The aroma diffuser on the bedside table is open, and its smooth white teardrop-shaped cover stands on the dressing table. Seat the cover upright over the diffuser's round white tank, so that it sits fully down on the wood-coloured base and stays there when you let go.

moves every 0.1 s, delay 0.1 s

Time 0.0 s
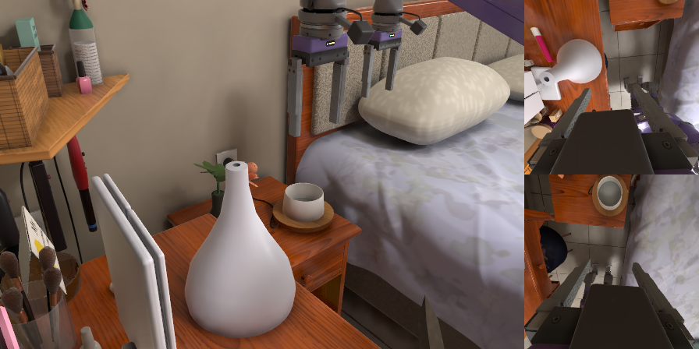C528 R572578508500600500578500562080e642542440 L523565417500600500578500562080e604513355

hold
R502500501 L498501498502499502500
R506500501 L494502495504497505500
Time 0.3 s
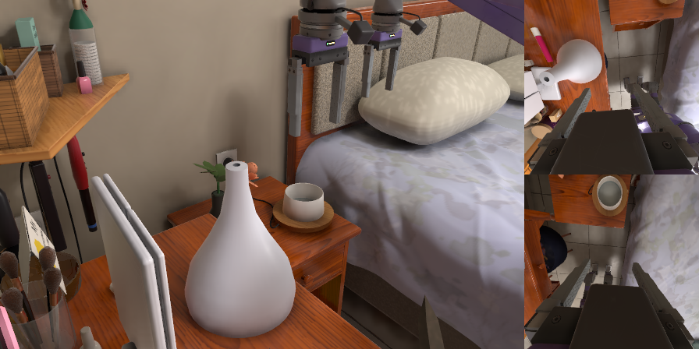C528 R572578508500600500578500562080e642542440 L523565417500600500578500563080e604513355

R509500501 L490503491506495508500
R510500502 L487504489508493511500
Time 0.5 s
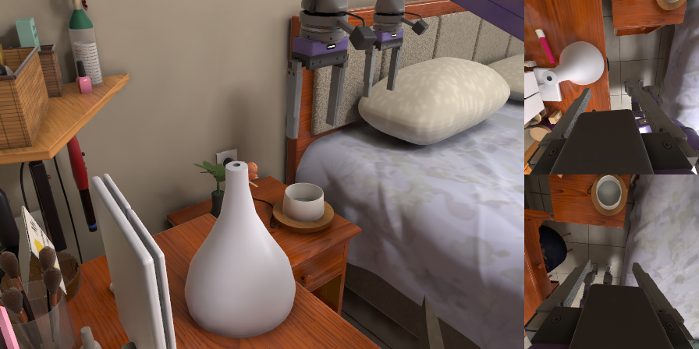C528 R574578508500600500578500562080e644539439 L521565415493600505575501566080e608512352

R512500503 L486505487510493513500
R513500503 L485505487511493513500
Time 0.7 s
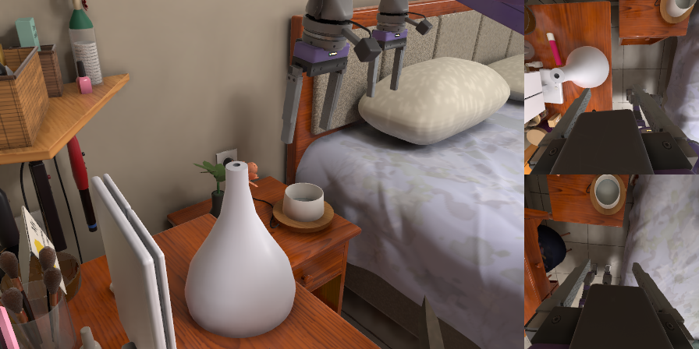C528 R575578509500600500578500562080e645538438 L519566413486599510572503569080e611511350

R515499503 L485504487510492513500
R516500503 L484504487510492513500
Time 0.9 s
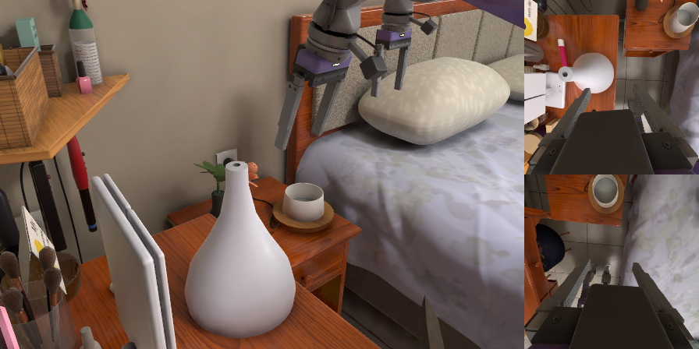C528 R578578509500600500578500562080e647536437 L515567410476596517568504573080e617510346

R517500503 L485504486510492513500
R517500503 L485504486510492513500
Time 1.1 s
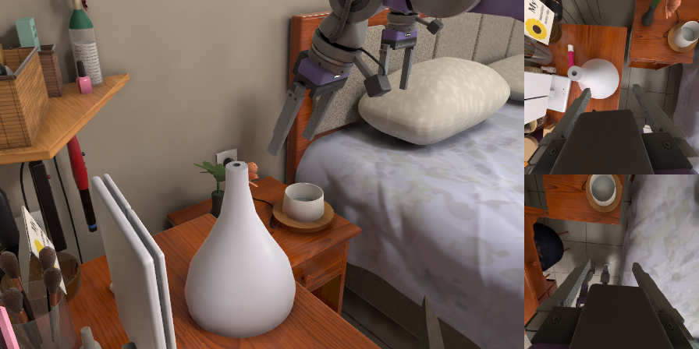C528 R583578510500600500578500562080e651532435 L511568407464590523562505578080e625510342

R517500504 L484504486510492513500
R515500504 L484504486510492513500
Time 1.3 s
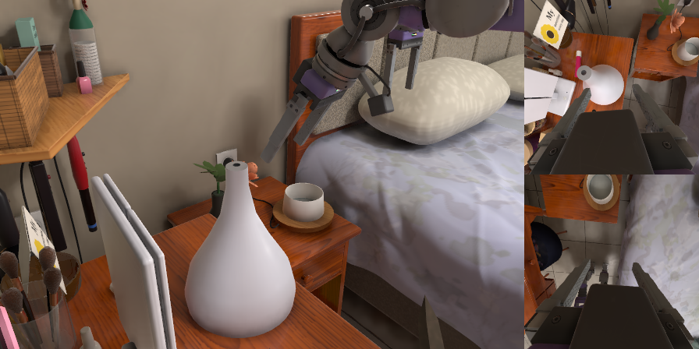C528 R587578511500600500578500562080e654530434 L508569404454584528557504582080e630511340

R513500503 L485503486510492513500
R512500502 L486503486510492513500
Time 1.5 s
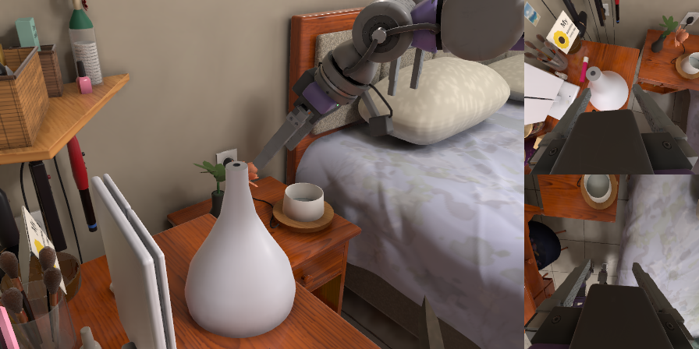C528 R590578511500600500578500562080e655528434 L504570401444577531551503586080e634511339

R510500502 L488502487509493512500
R509500502 L490502489507495510500
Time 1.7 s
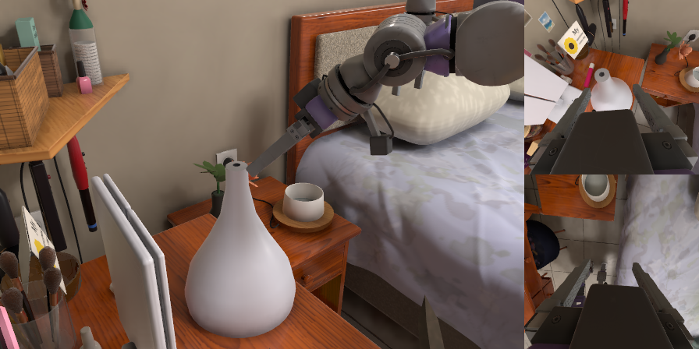C528 R591578512500600500578500562080e656528433 L502571398437571532547502588080e636511339

R506500502 L493501493505497506500
R503500501 L497500497502498502500
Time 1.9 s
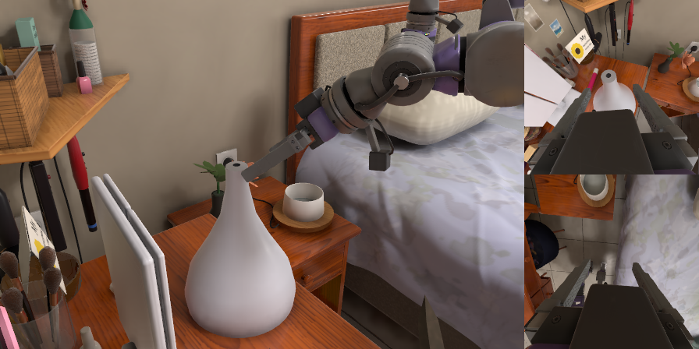C528 R593578512500600500578500562080e658527433 L500571396431564534544500590080e639512339

hold
hold
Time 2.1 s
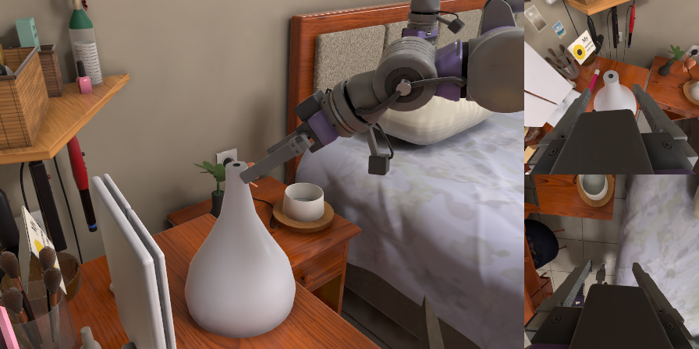C528 R594578512500600500578500562080e658527432 L500571396431564533543500590080e639512338

L499501501500500500486
L495505502
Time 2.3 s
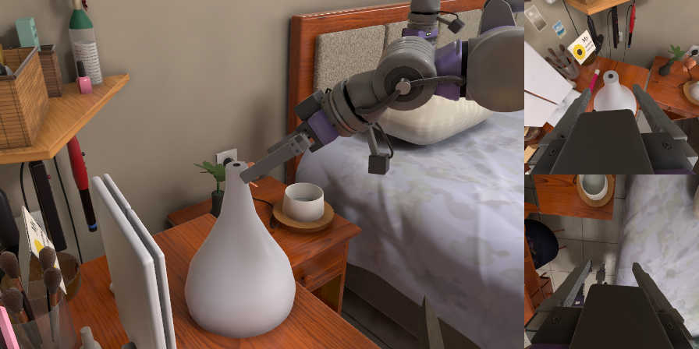C528 R594578512500600500578500562080e658527432 L500571396431564533543500590080e639512338

L490510504
L486513506499500500500
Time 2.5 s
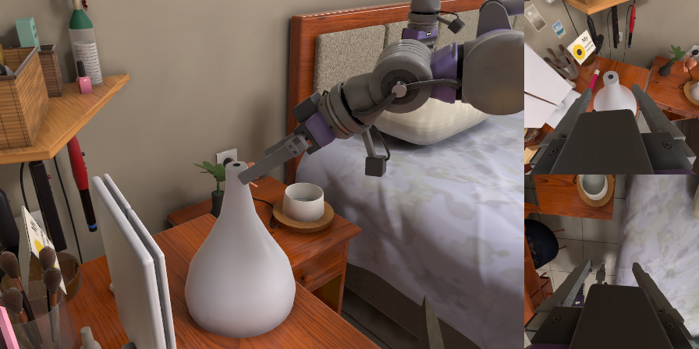C528 R594578512500600500578500562080e658527433 L498573397431564533543500590066e636512340

L484515508
L485515508
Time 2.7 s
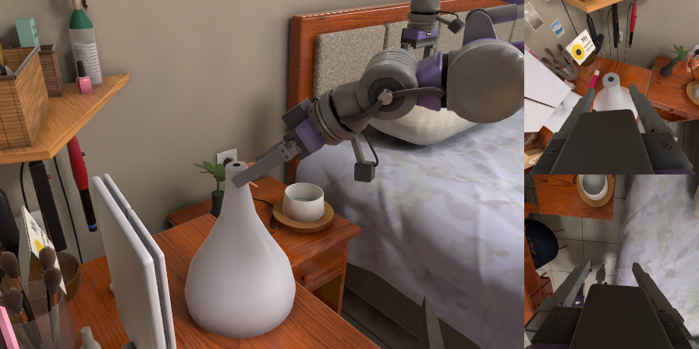C528 R594578512500600500578500562080e658527432 L494576398431564533543500590066e632511341

L486513507
L489510505
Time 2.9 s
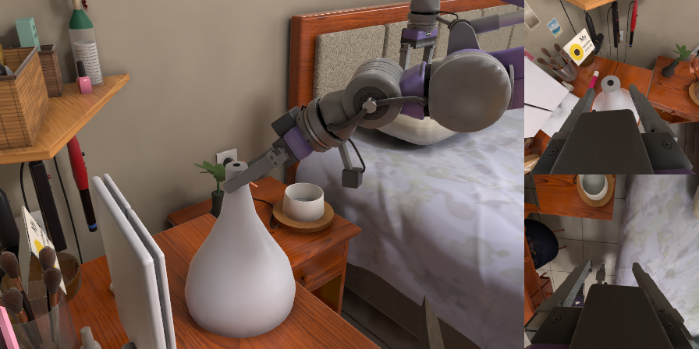C528 R594578512500600500578500562080e658527432 L491579400431564533543500590066e628510343

L492507504
L496504502
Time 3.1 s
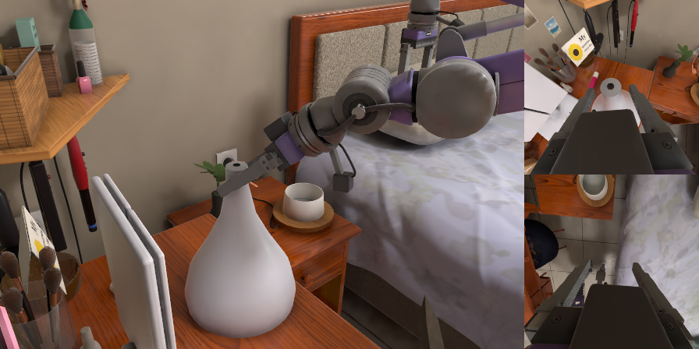C528 R593578512500600500578500562080e658527432 L489581401431565533543500590066e625510344

hold
hold
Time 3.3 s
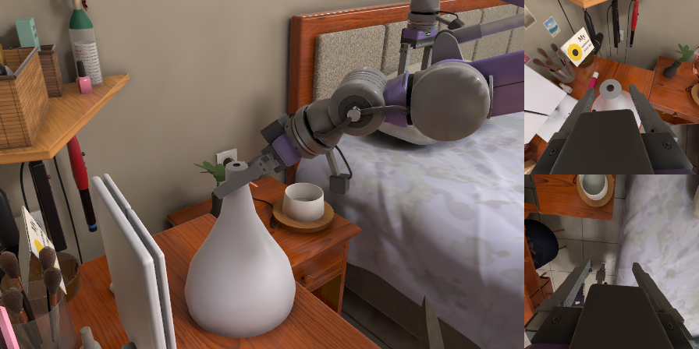C528 R594578512500600500578500562080e658527433 L489581401431565533543500590066e625510344

L500500500500500500460
L500500500500500500460
L500500500500500500460
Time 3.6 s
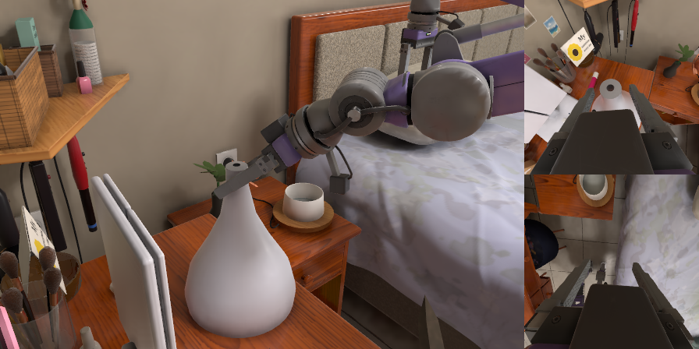C528 R594578512500600500578500562080e658527433 L489581401431565533543500590059e625510344

L500500500500500500460
L500500500500500500490
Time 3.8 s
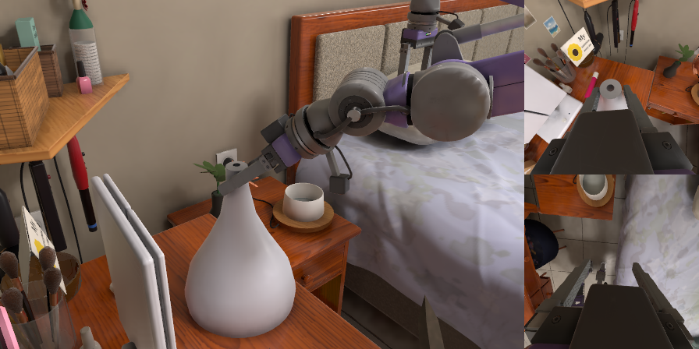C528 R594578512500600500578500562080e658527433 L489581401431565533543500590042e625510344

L500500500500500500490
L500499500500500500490
L500495500
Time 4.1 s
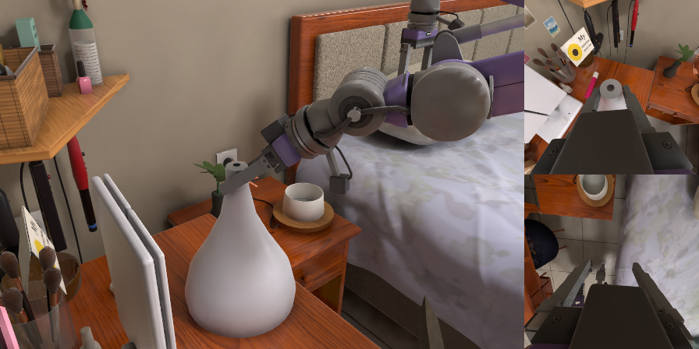C528 R594578512500600500578500562080e658527433 L489581401431565533543500590042e625510344

L500490500
L501486502
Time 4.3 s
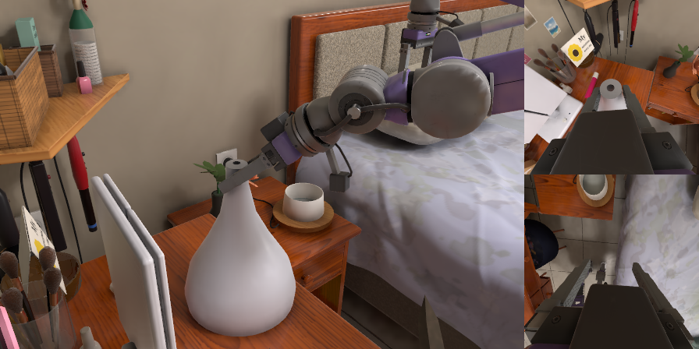C528 R593578512500600500578500562080e658527433 L489580401431565533543500590042e625510344

L502484504
L502485506
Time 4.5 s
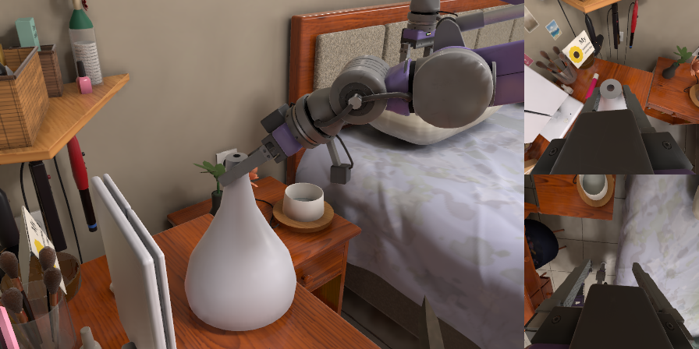C528 R594578512500600500578500562080e658527433 L489577401431565533543500590042e626510344

L502489507
L501494505
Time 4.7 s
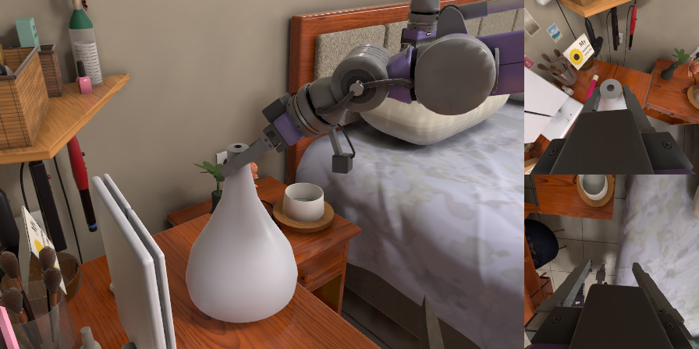C528 R594578512500600500578500562080e658527433 L490573403431565533543500590042e627510343

hold
hold
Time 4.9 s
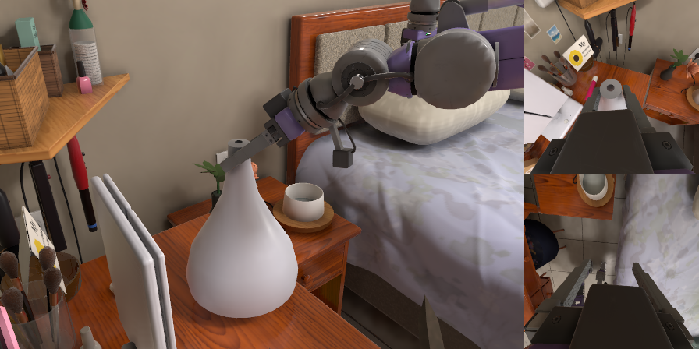C528 R594578512500600500578500562080e658527433 L490573404431565533543500590042e627510343

hold
L505500514500503500500
L510500529500506500500
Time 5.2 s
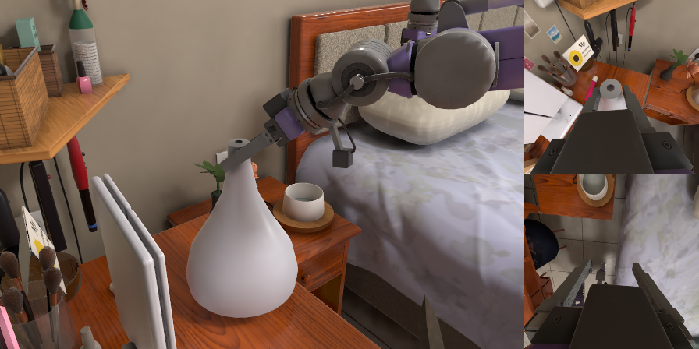C528 R594578512500600500578500562080e658527433 L490573404431565533544500590042e626510343

L514499540500508501500
L517499546501510501500
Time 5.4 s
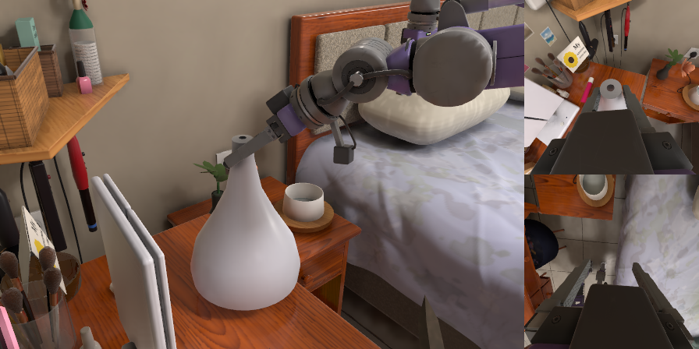C528 R594578512500600500578500562080e658527433 L492573410432565536547500588042e625510342

L519500550501511500500
L519500552500511500500
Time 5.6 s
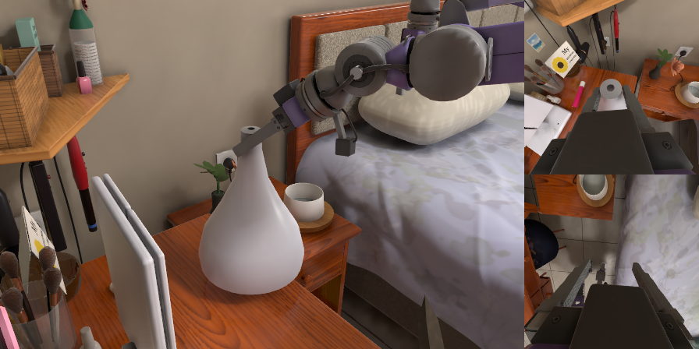C528 R594578512500600500578500562080e658527433 L496573422435564542555500584042e622510342

L518500553500510500500
L518500553500510500500
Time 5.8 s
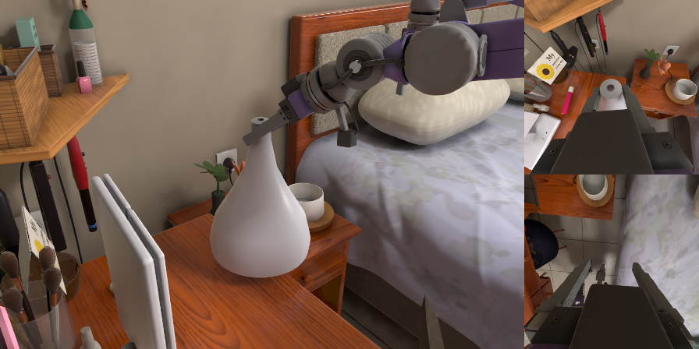C528 R594578512500600500578500562080e658527433 L500573433439564546561501579042e619510343

L519501553501510500500
L519502552501510500500
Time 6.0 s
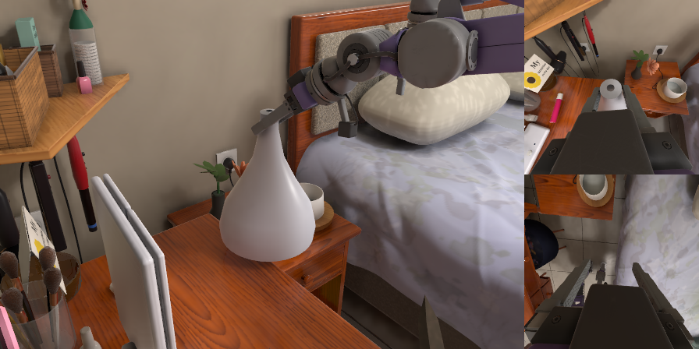C528 R594578512500600500578500562080e658527432 L503573442441564550565501576042e617510344

L518503552500509500500
L517504552500509500500
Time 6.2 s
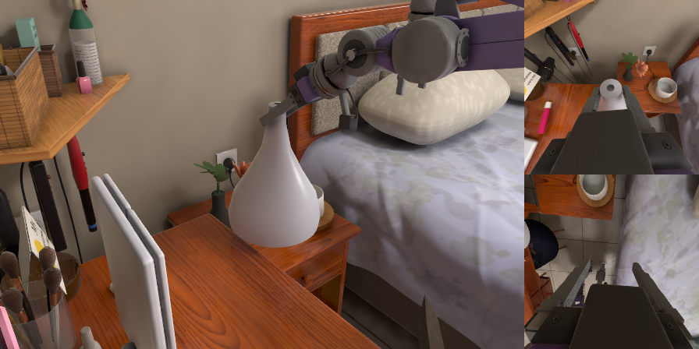C528 R594578512500600500578500562080e658527432 L508573456446564555572501570042e611511349

L517505552500508500500
L517505551500508500500
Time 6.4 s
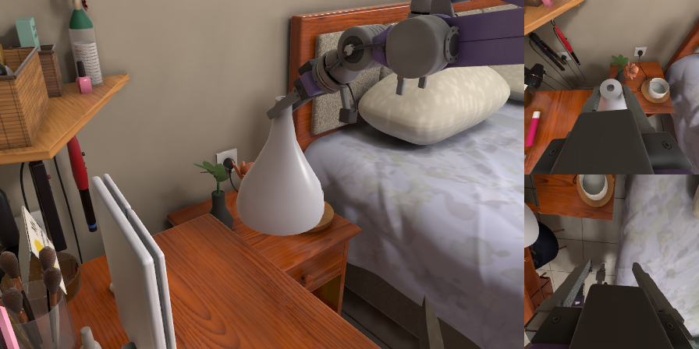C528 R594578512500600500578500562080e658527432 L512575468449564558576501565042e607513354

L517507551500508500500
L517508551501508499500
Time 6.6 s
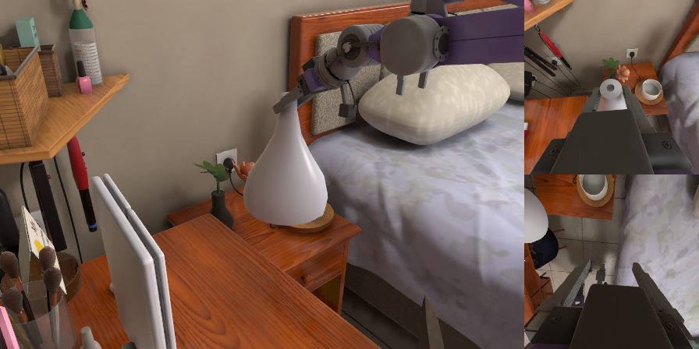C528 R594578512500600500578500562080e658527432 L515575476452564560578501562042e606513357

L516509551501507499500
L515510550500506500500
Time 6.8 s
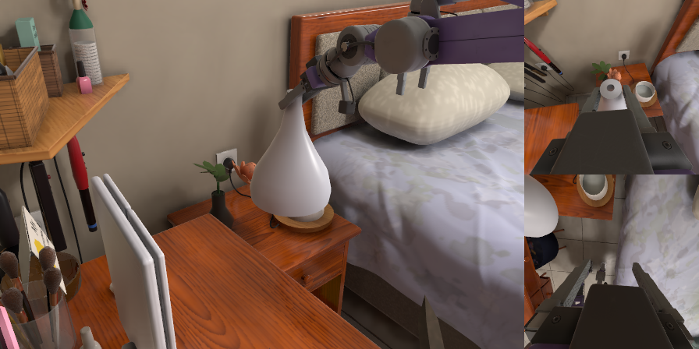C528 R594578512500600500578500562080e658527432 L518577487456564563582500557042e602516363

L514511547500506500500
L513512542500505500500
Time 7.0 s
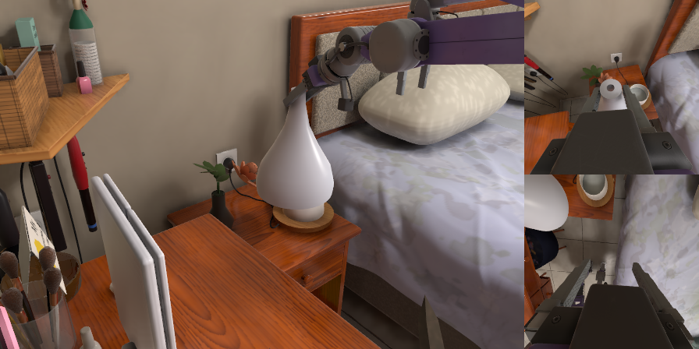C528 R593578512500600500578500562080e658527432 L522580501459564565585500553042e598521373

L510510534501504500500
L507508525501503500500
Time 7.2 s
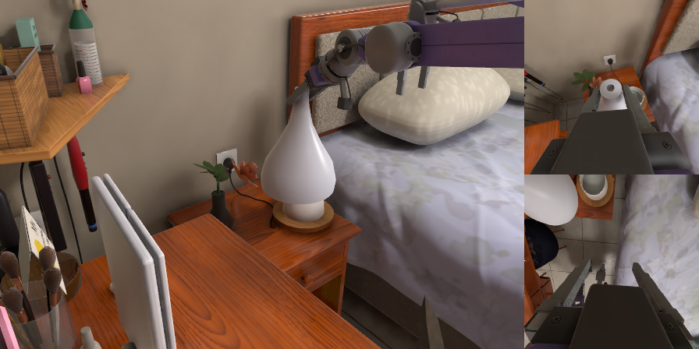C528 R594578512500600500578500562080e658527432 L524582508461564566586500550042e597523376

L504504513500502500500
L501501504
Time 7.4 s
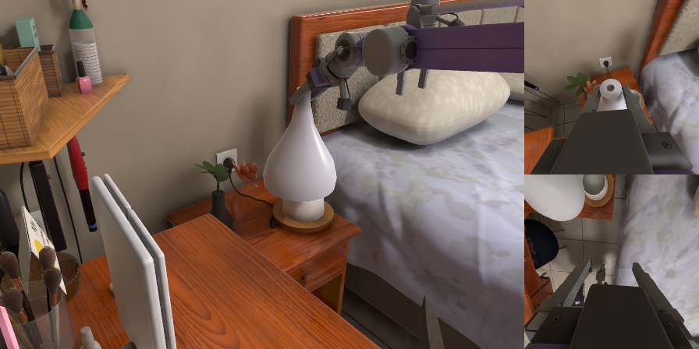C528 R594578512500600500578500562080e658527432 L526584513463564568588500548042e596525380

hold
hold
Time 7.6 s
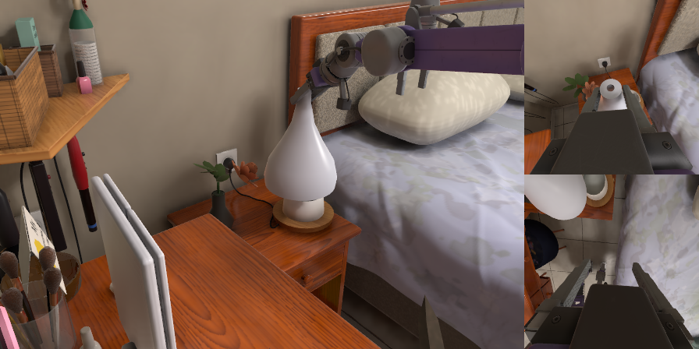C528 R594578512500600500578500562080e658527433 L526584515463564568588500548042e595526381

hold
L503504508500501500500
L506508517500502500500
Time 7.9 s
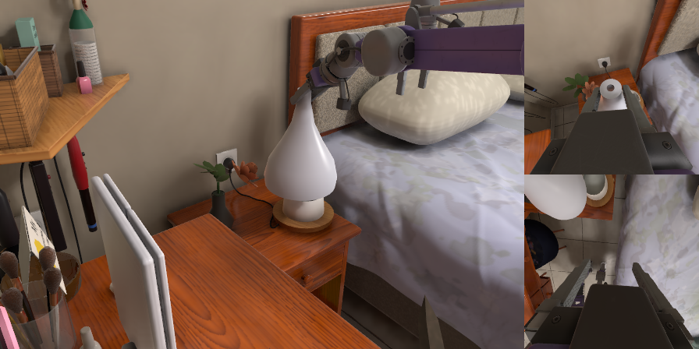C528 R594578512500600500578500562080e658527433 L526584515463564568588500548042e595526381

L508512525500503500500
L509515531500503500500
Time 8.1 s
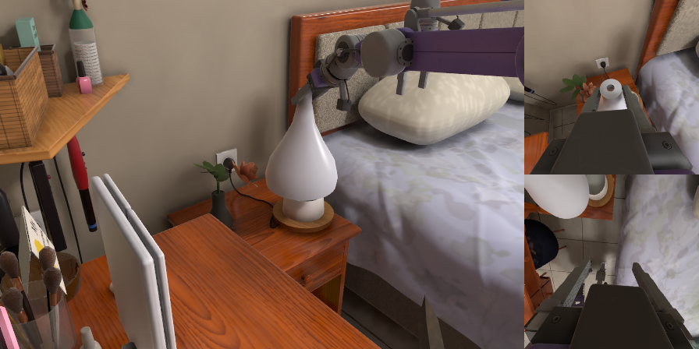C528 R594578512500600500578500562080e658527433 L528587519465564568589500546042e594529386

L508518535500503500500
L508522536500503500500
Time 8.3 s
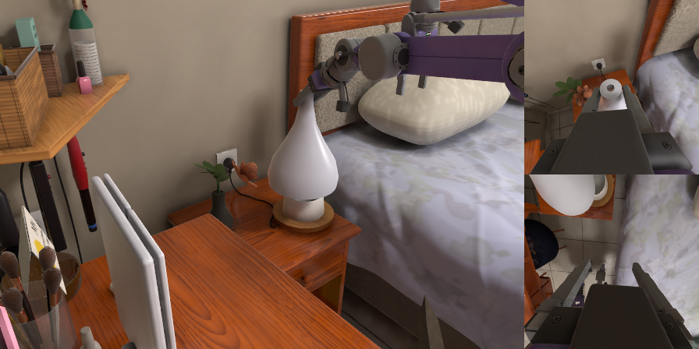C528 R594578512500600500578500562080e658527432 L530590526466564569590500544042e593535391

L507526535500503500500
L505530532500503500500
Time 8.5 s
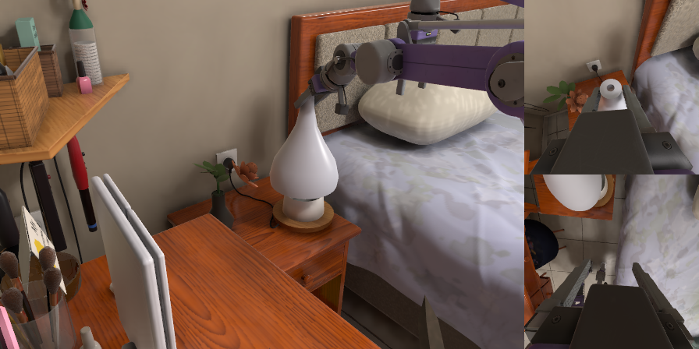C528 R593578512500600500578500562080e658527432 L531596534468564570591500542042e592541398

L503532525
L503532518501501500500
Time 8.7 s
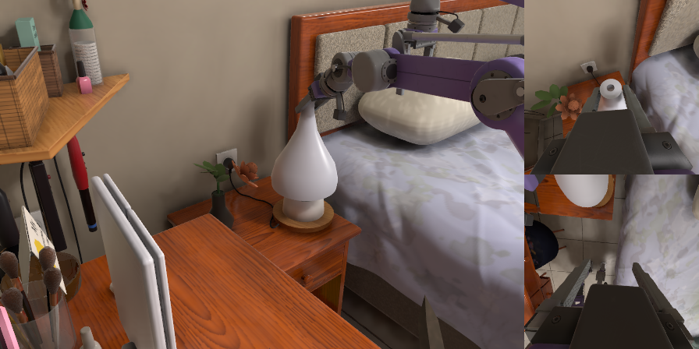C528 R594578512500600500578500562080e658527432 L532602541469564570592500540042e591548403

L502532512
L500533507500501500500
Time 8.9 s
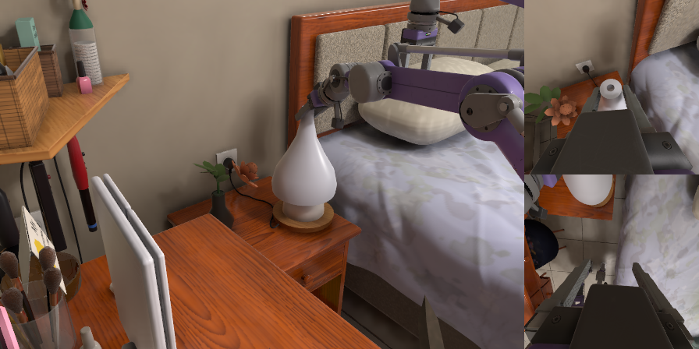C528 R594578512500600500578500562080e658527432 L533610544469564571592500540042e590553406

L500534503
L499533500
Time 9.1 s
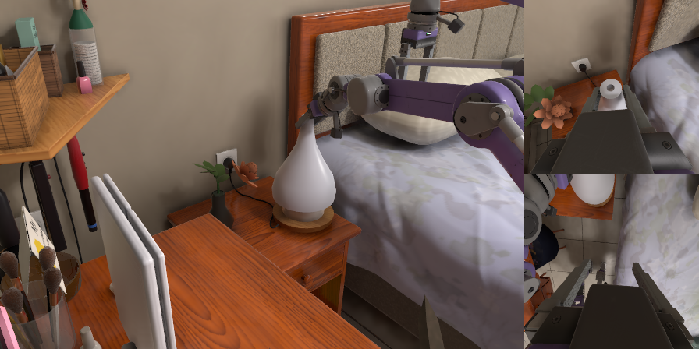C528 R594578512500600500578500562080e658527433 L533617546470564571592500539042e589556407

L500525499
L500517499
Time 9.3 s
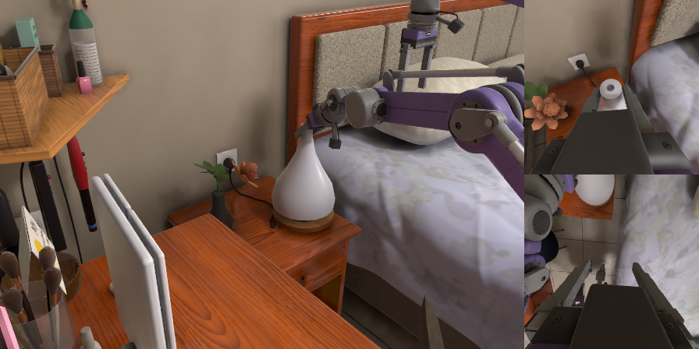C528 R593578512500600500578500562080e658527433 L533622546470564571592500539042e589557408

L500511500
L500507500
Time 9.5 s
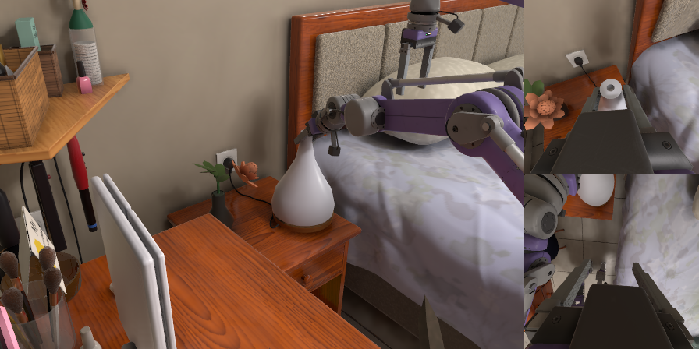C528 R594578512500600500578500562080e658527433 L533627546470564571592500539042e589559409

hold
L500504500
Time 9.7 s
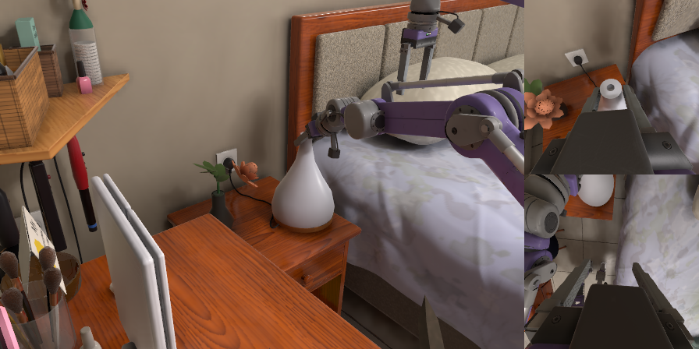C528 R594578512500600500578500562080e658527433 L533627546470563571592500539042e589559409

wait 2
L500502500499500499514
L500500499499500499538
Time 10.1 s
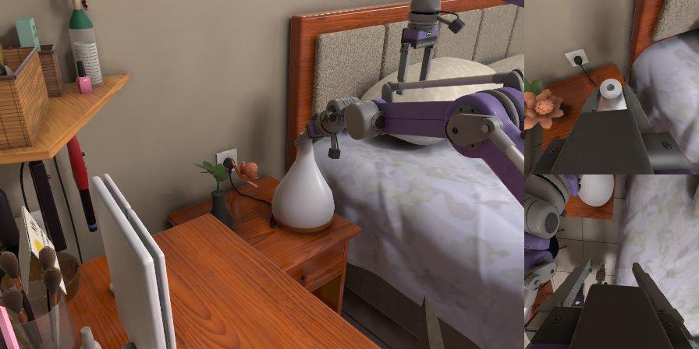C528 R594578512500600500578500562080e658527433 L533627546470563571592500539042e589559409

L503495494
L505488488
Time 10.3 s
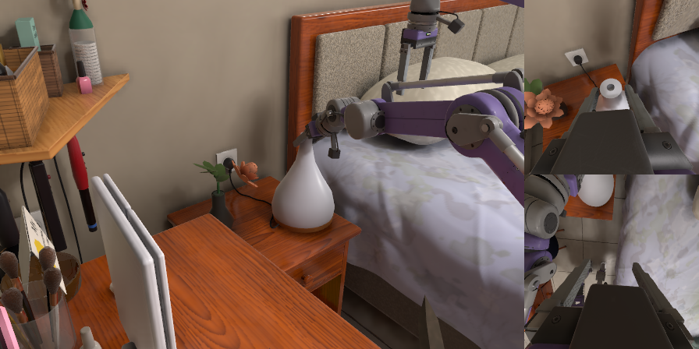C528 R593578512500600500578500562080e658527433 L533627545470564571592500539063e589557408

L509482481
L511478476
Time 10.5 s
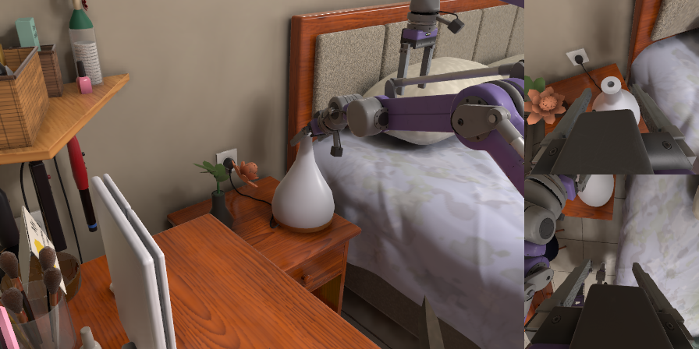C528 R594578512500600500578500562080e658527433 L535623541470564571592500539080e590551405

L512474473
L511473472
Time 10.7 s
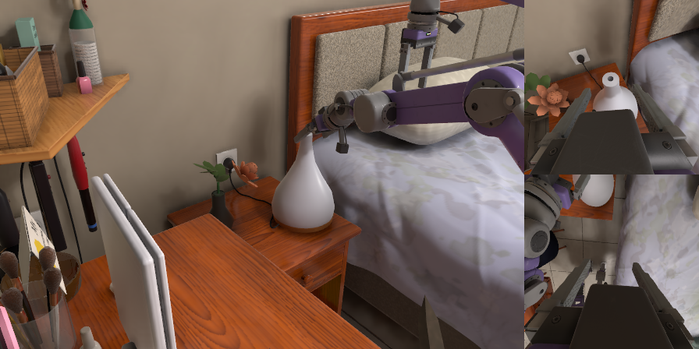C528 R594578512500600500578500562080e658527433 L537617535470564571592500539080e592543399

L510476475
L508481480
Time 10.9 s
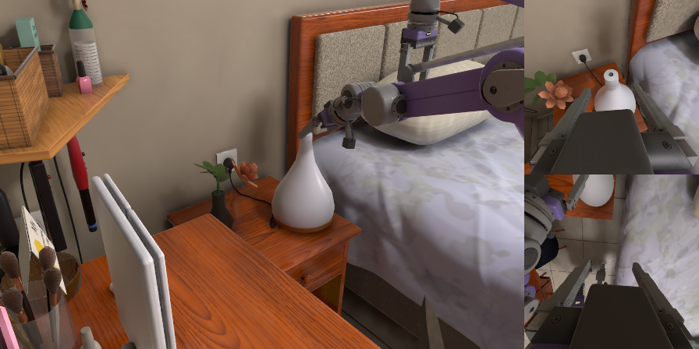C528 R594578512500600500578500562080e658527433 L539612529470564571592500539080e594537394

L505489489
hold
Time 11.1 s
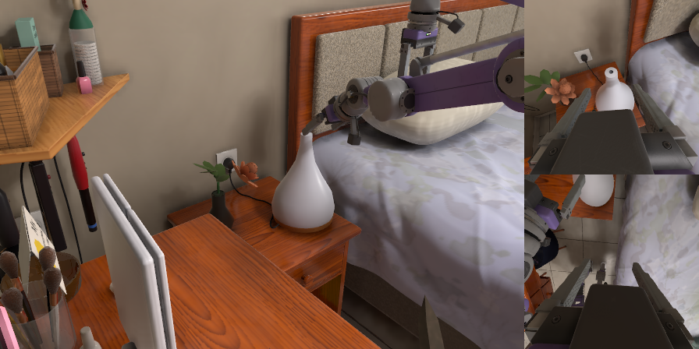C528 R594578512500600500578500562080e658527433 L541609527470564571592500539080e595535392

hold
hold
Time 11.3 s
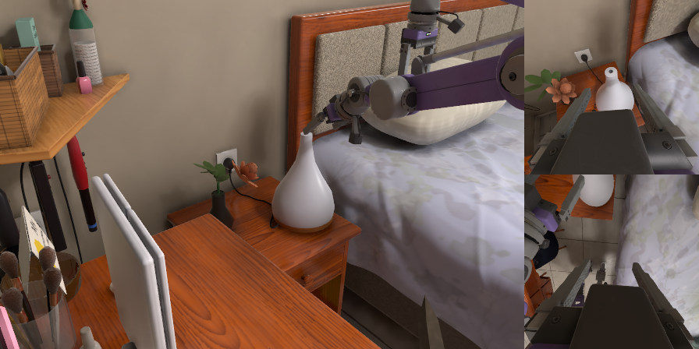C528 R594578512500600500578500562080e658527433 L541609526470564571592500539080e595534391

hold
hold
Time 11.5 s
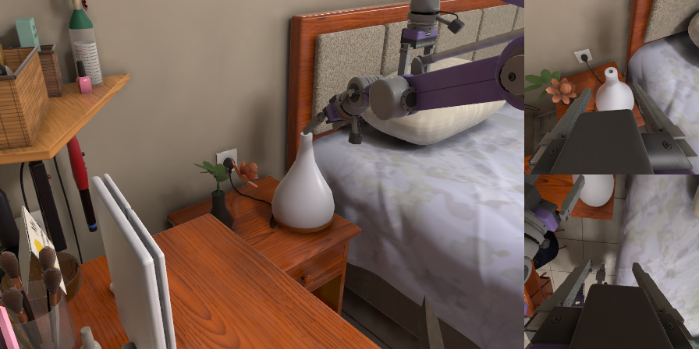C528 R594578512500600500578500562080e658527433 L541609526470564571592500539080e595534391

hold
hold
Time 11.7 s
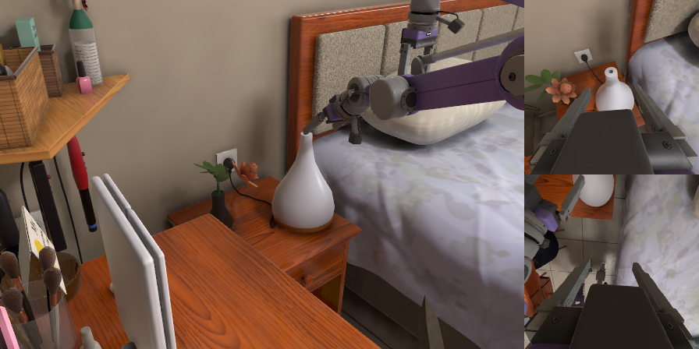C528 R594578512500600500578500562080e658527433 L541609526470564571592500539080e595534391

hold
hold
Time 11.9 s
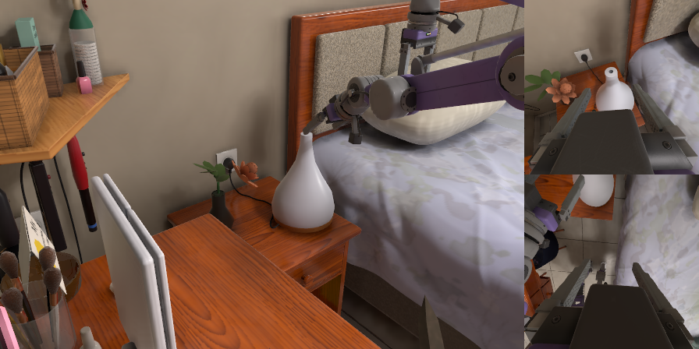C528 R594578512500600500578500562080e658527433 L541609526470564571592500539080e595534391

hold
hold
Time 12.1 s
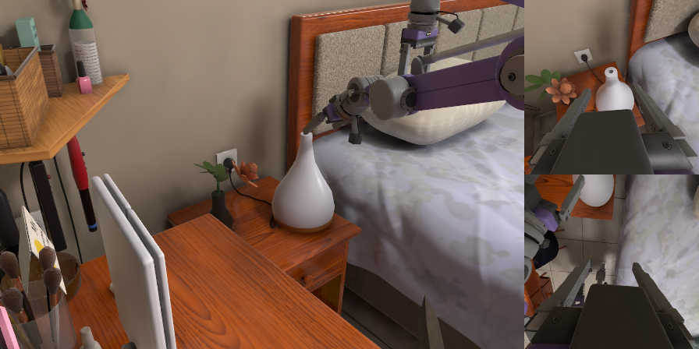C528 R594578512500600500578500562080e658527433 L541609526470564571592500539080e595534391

done
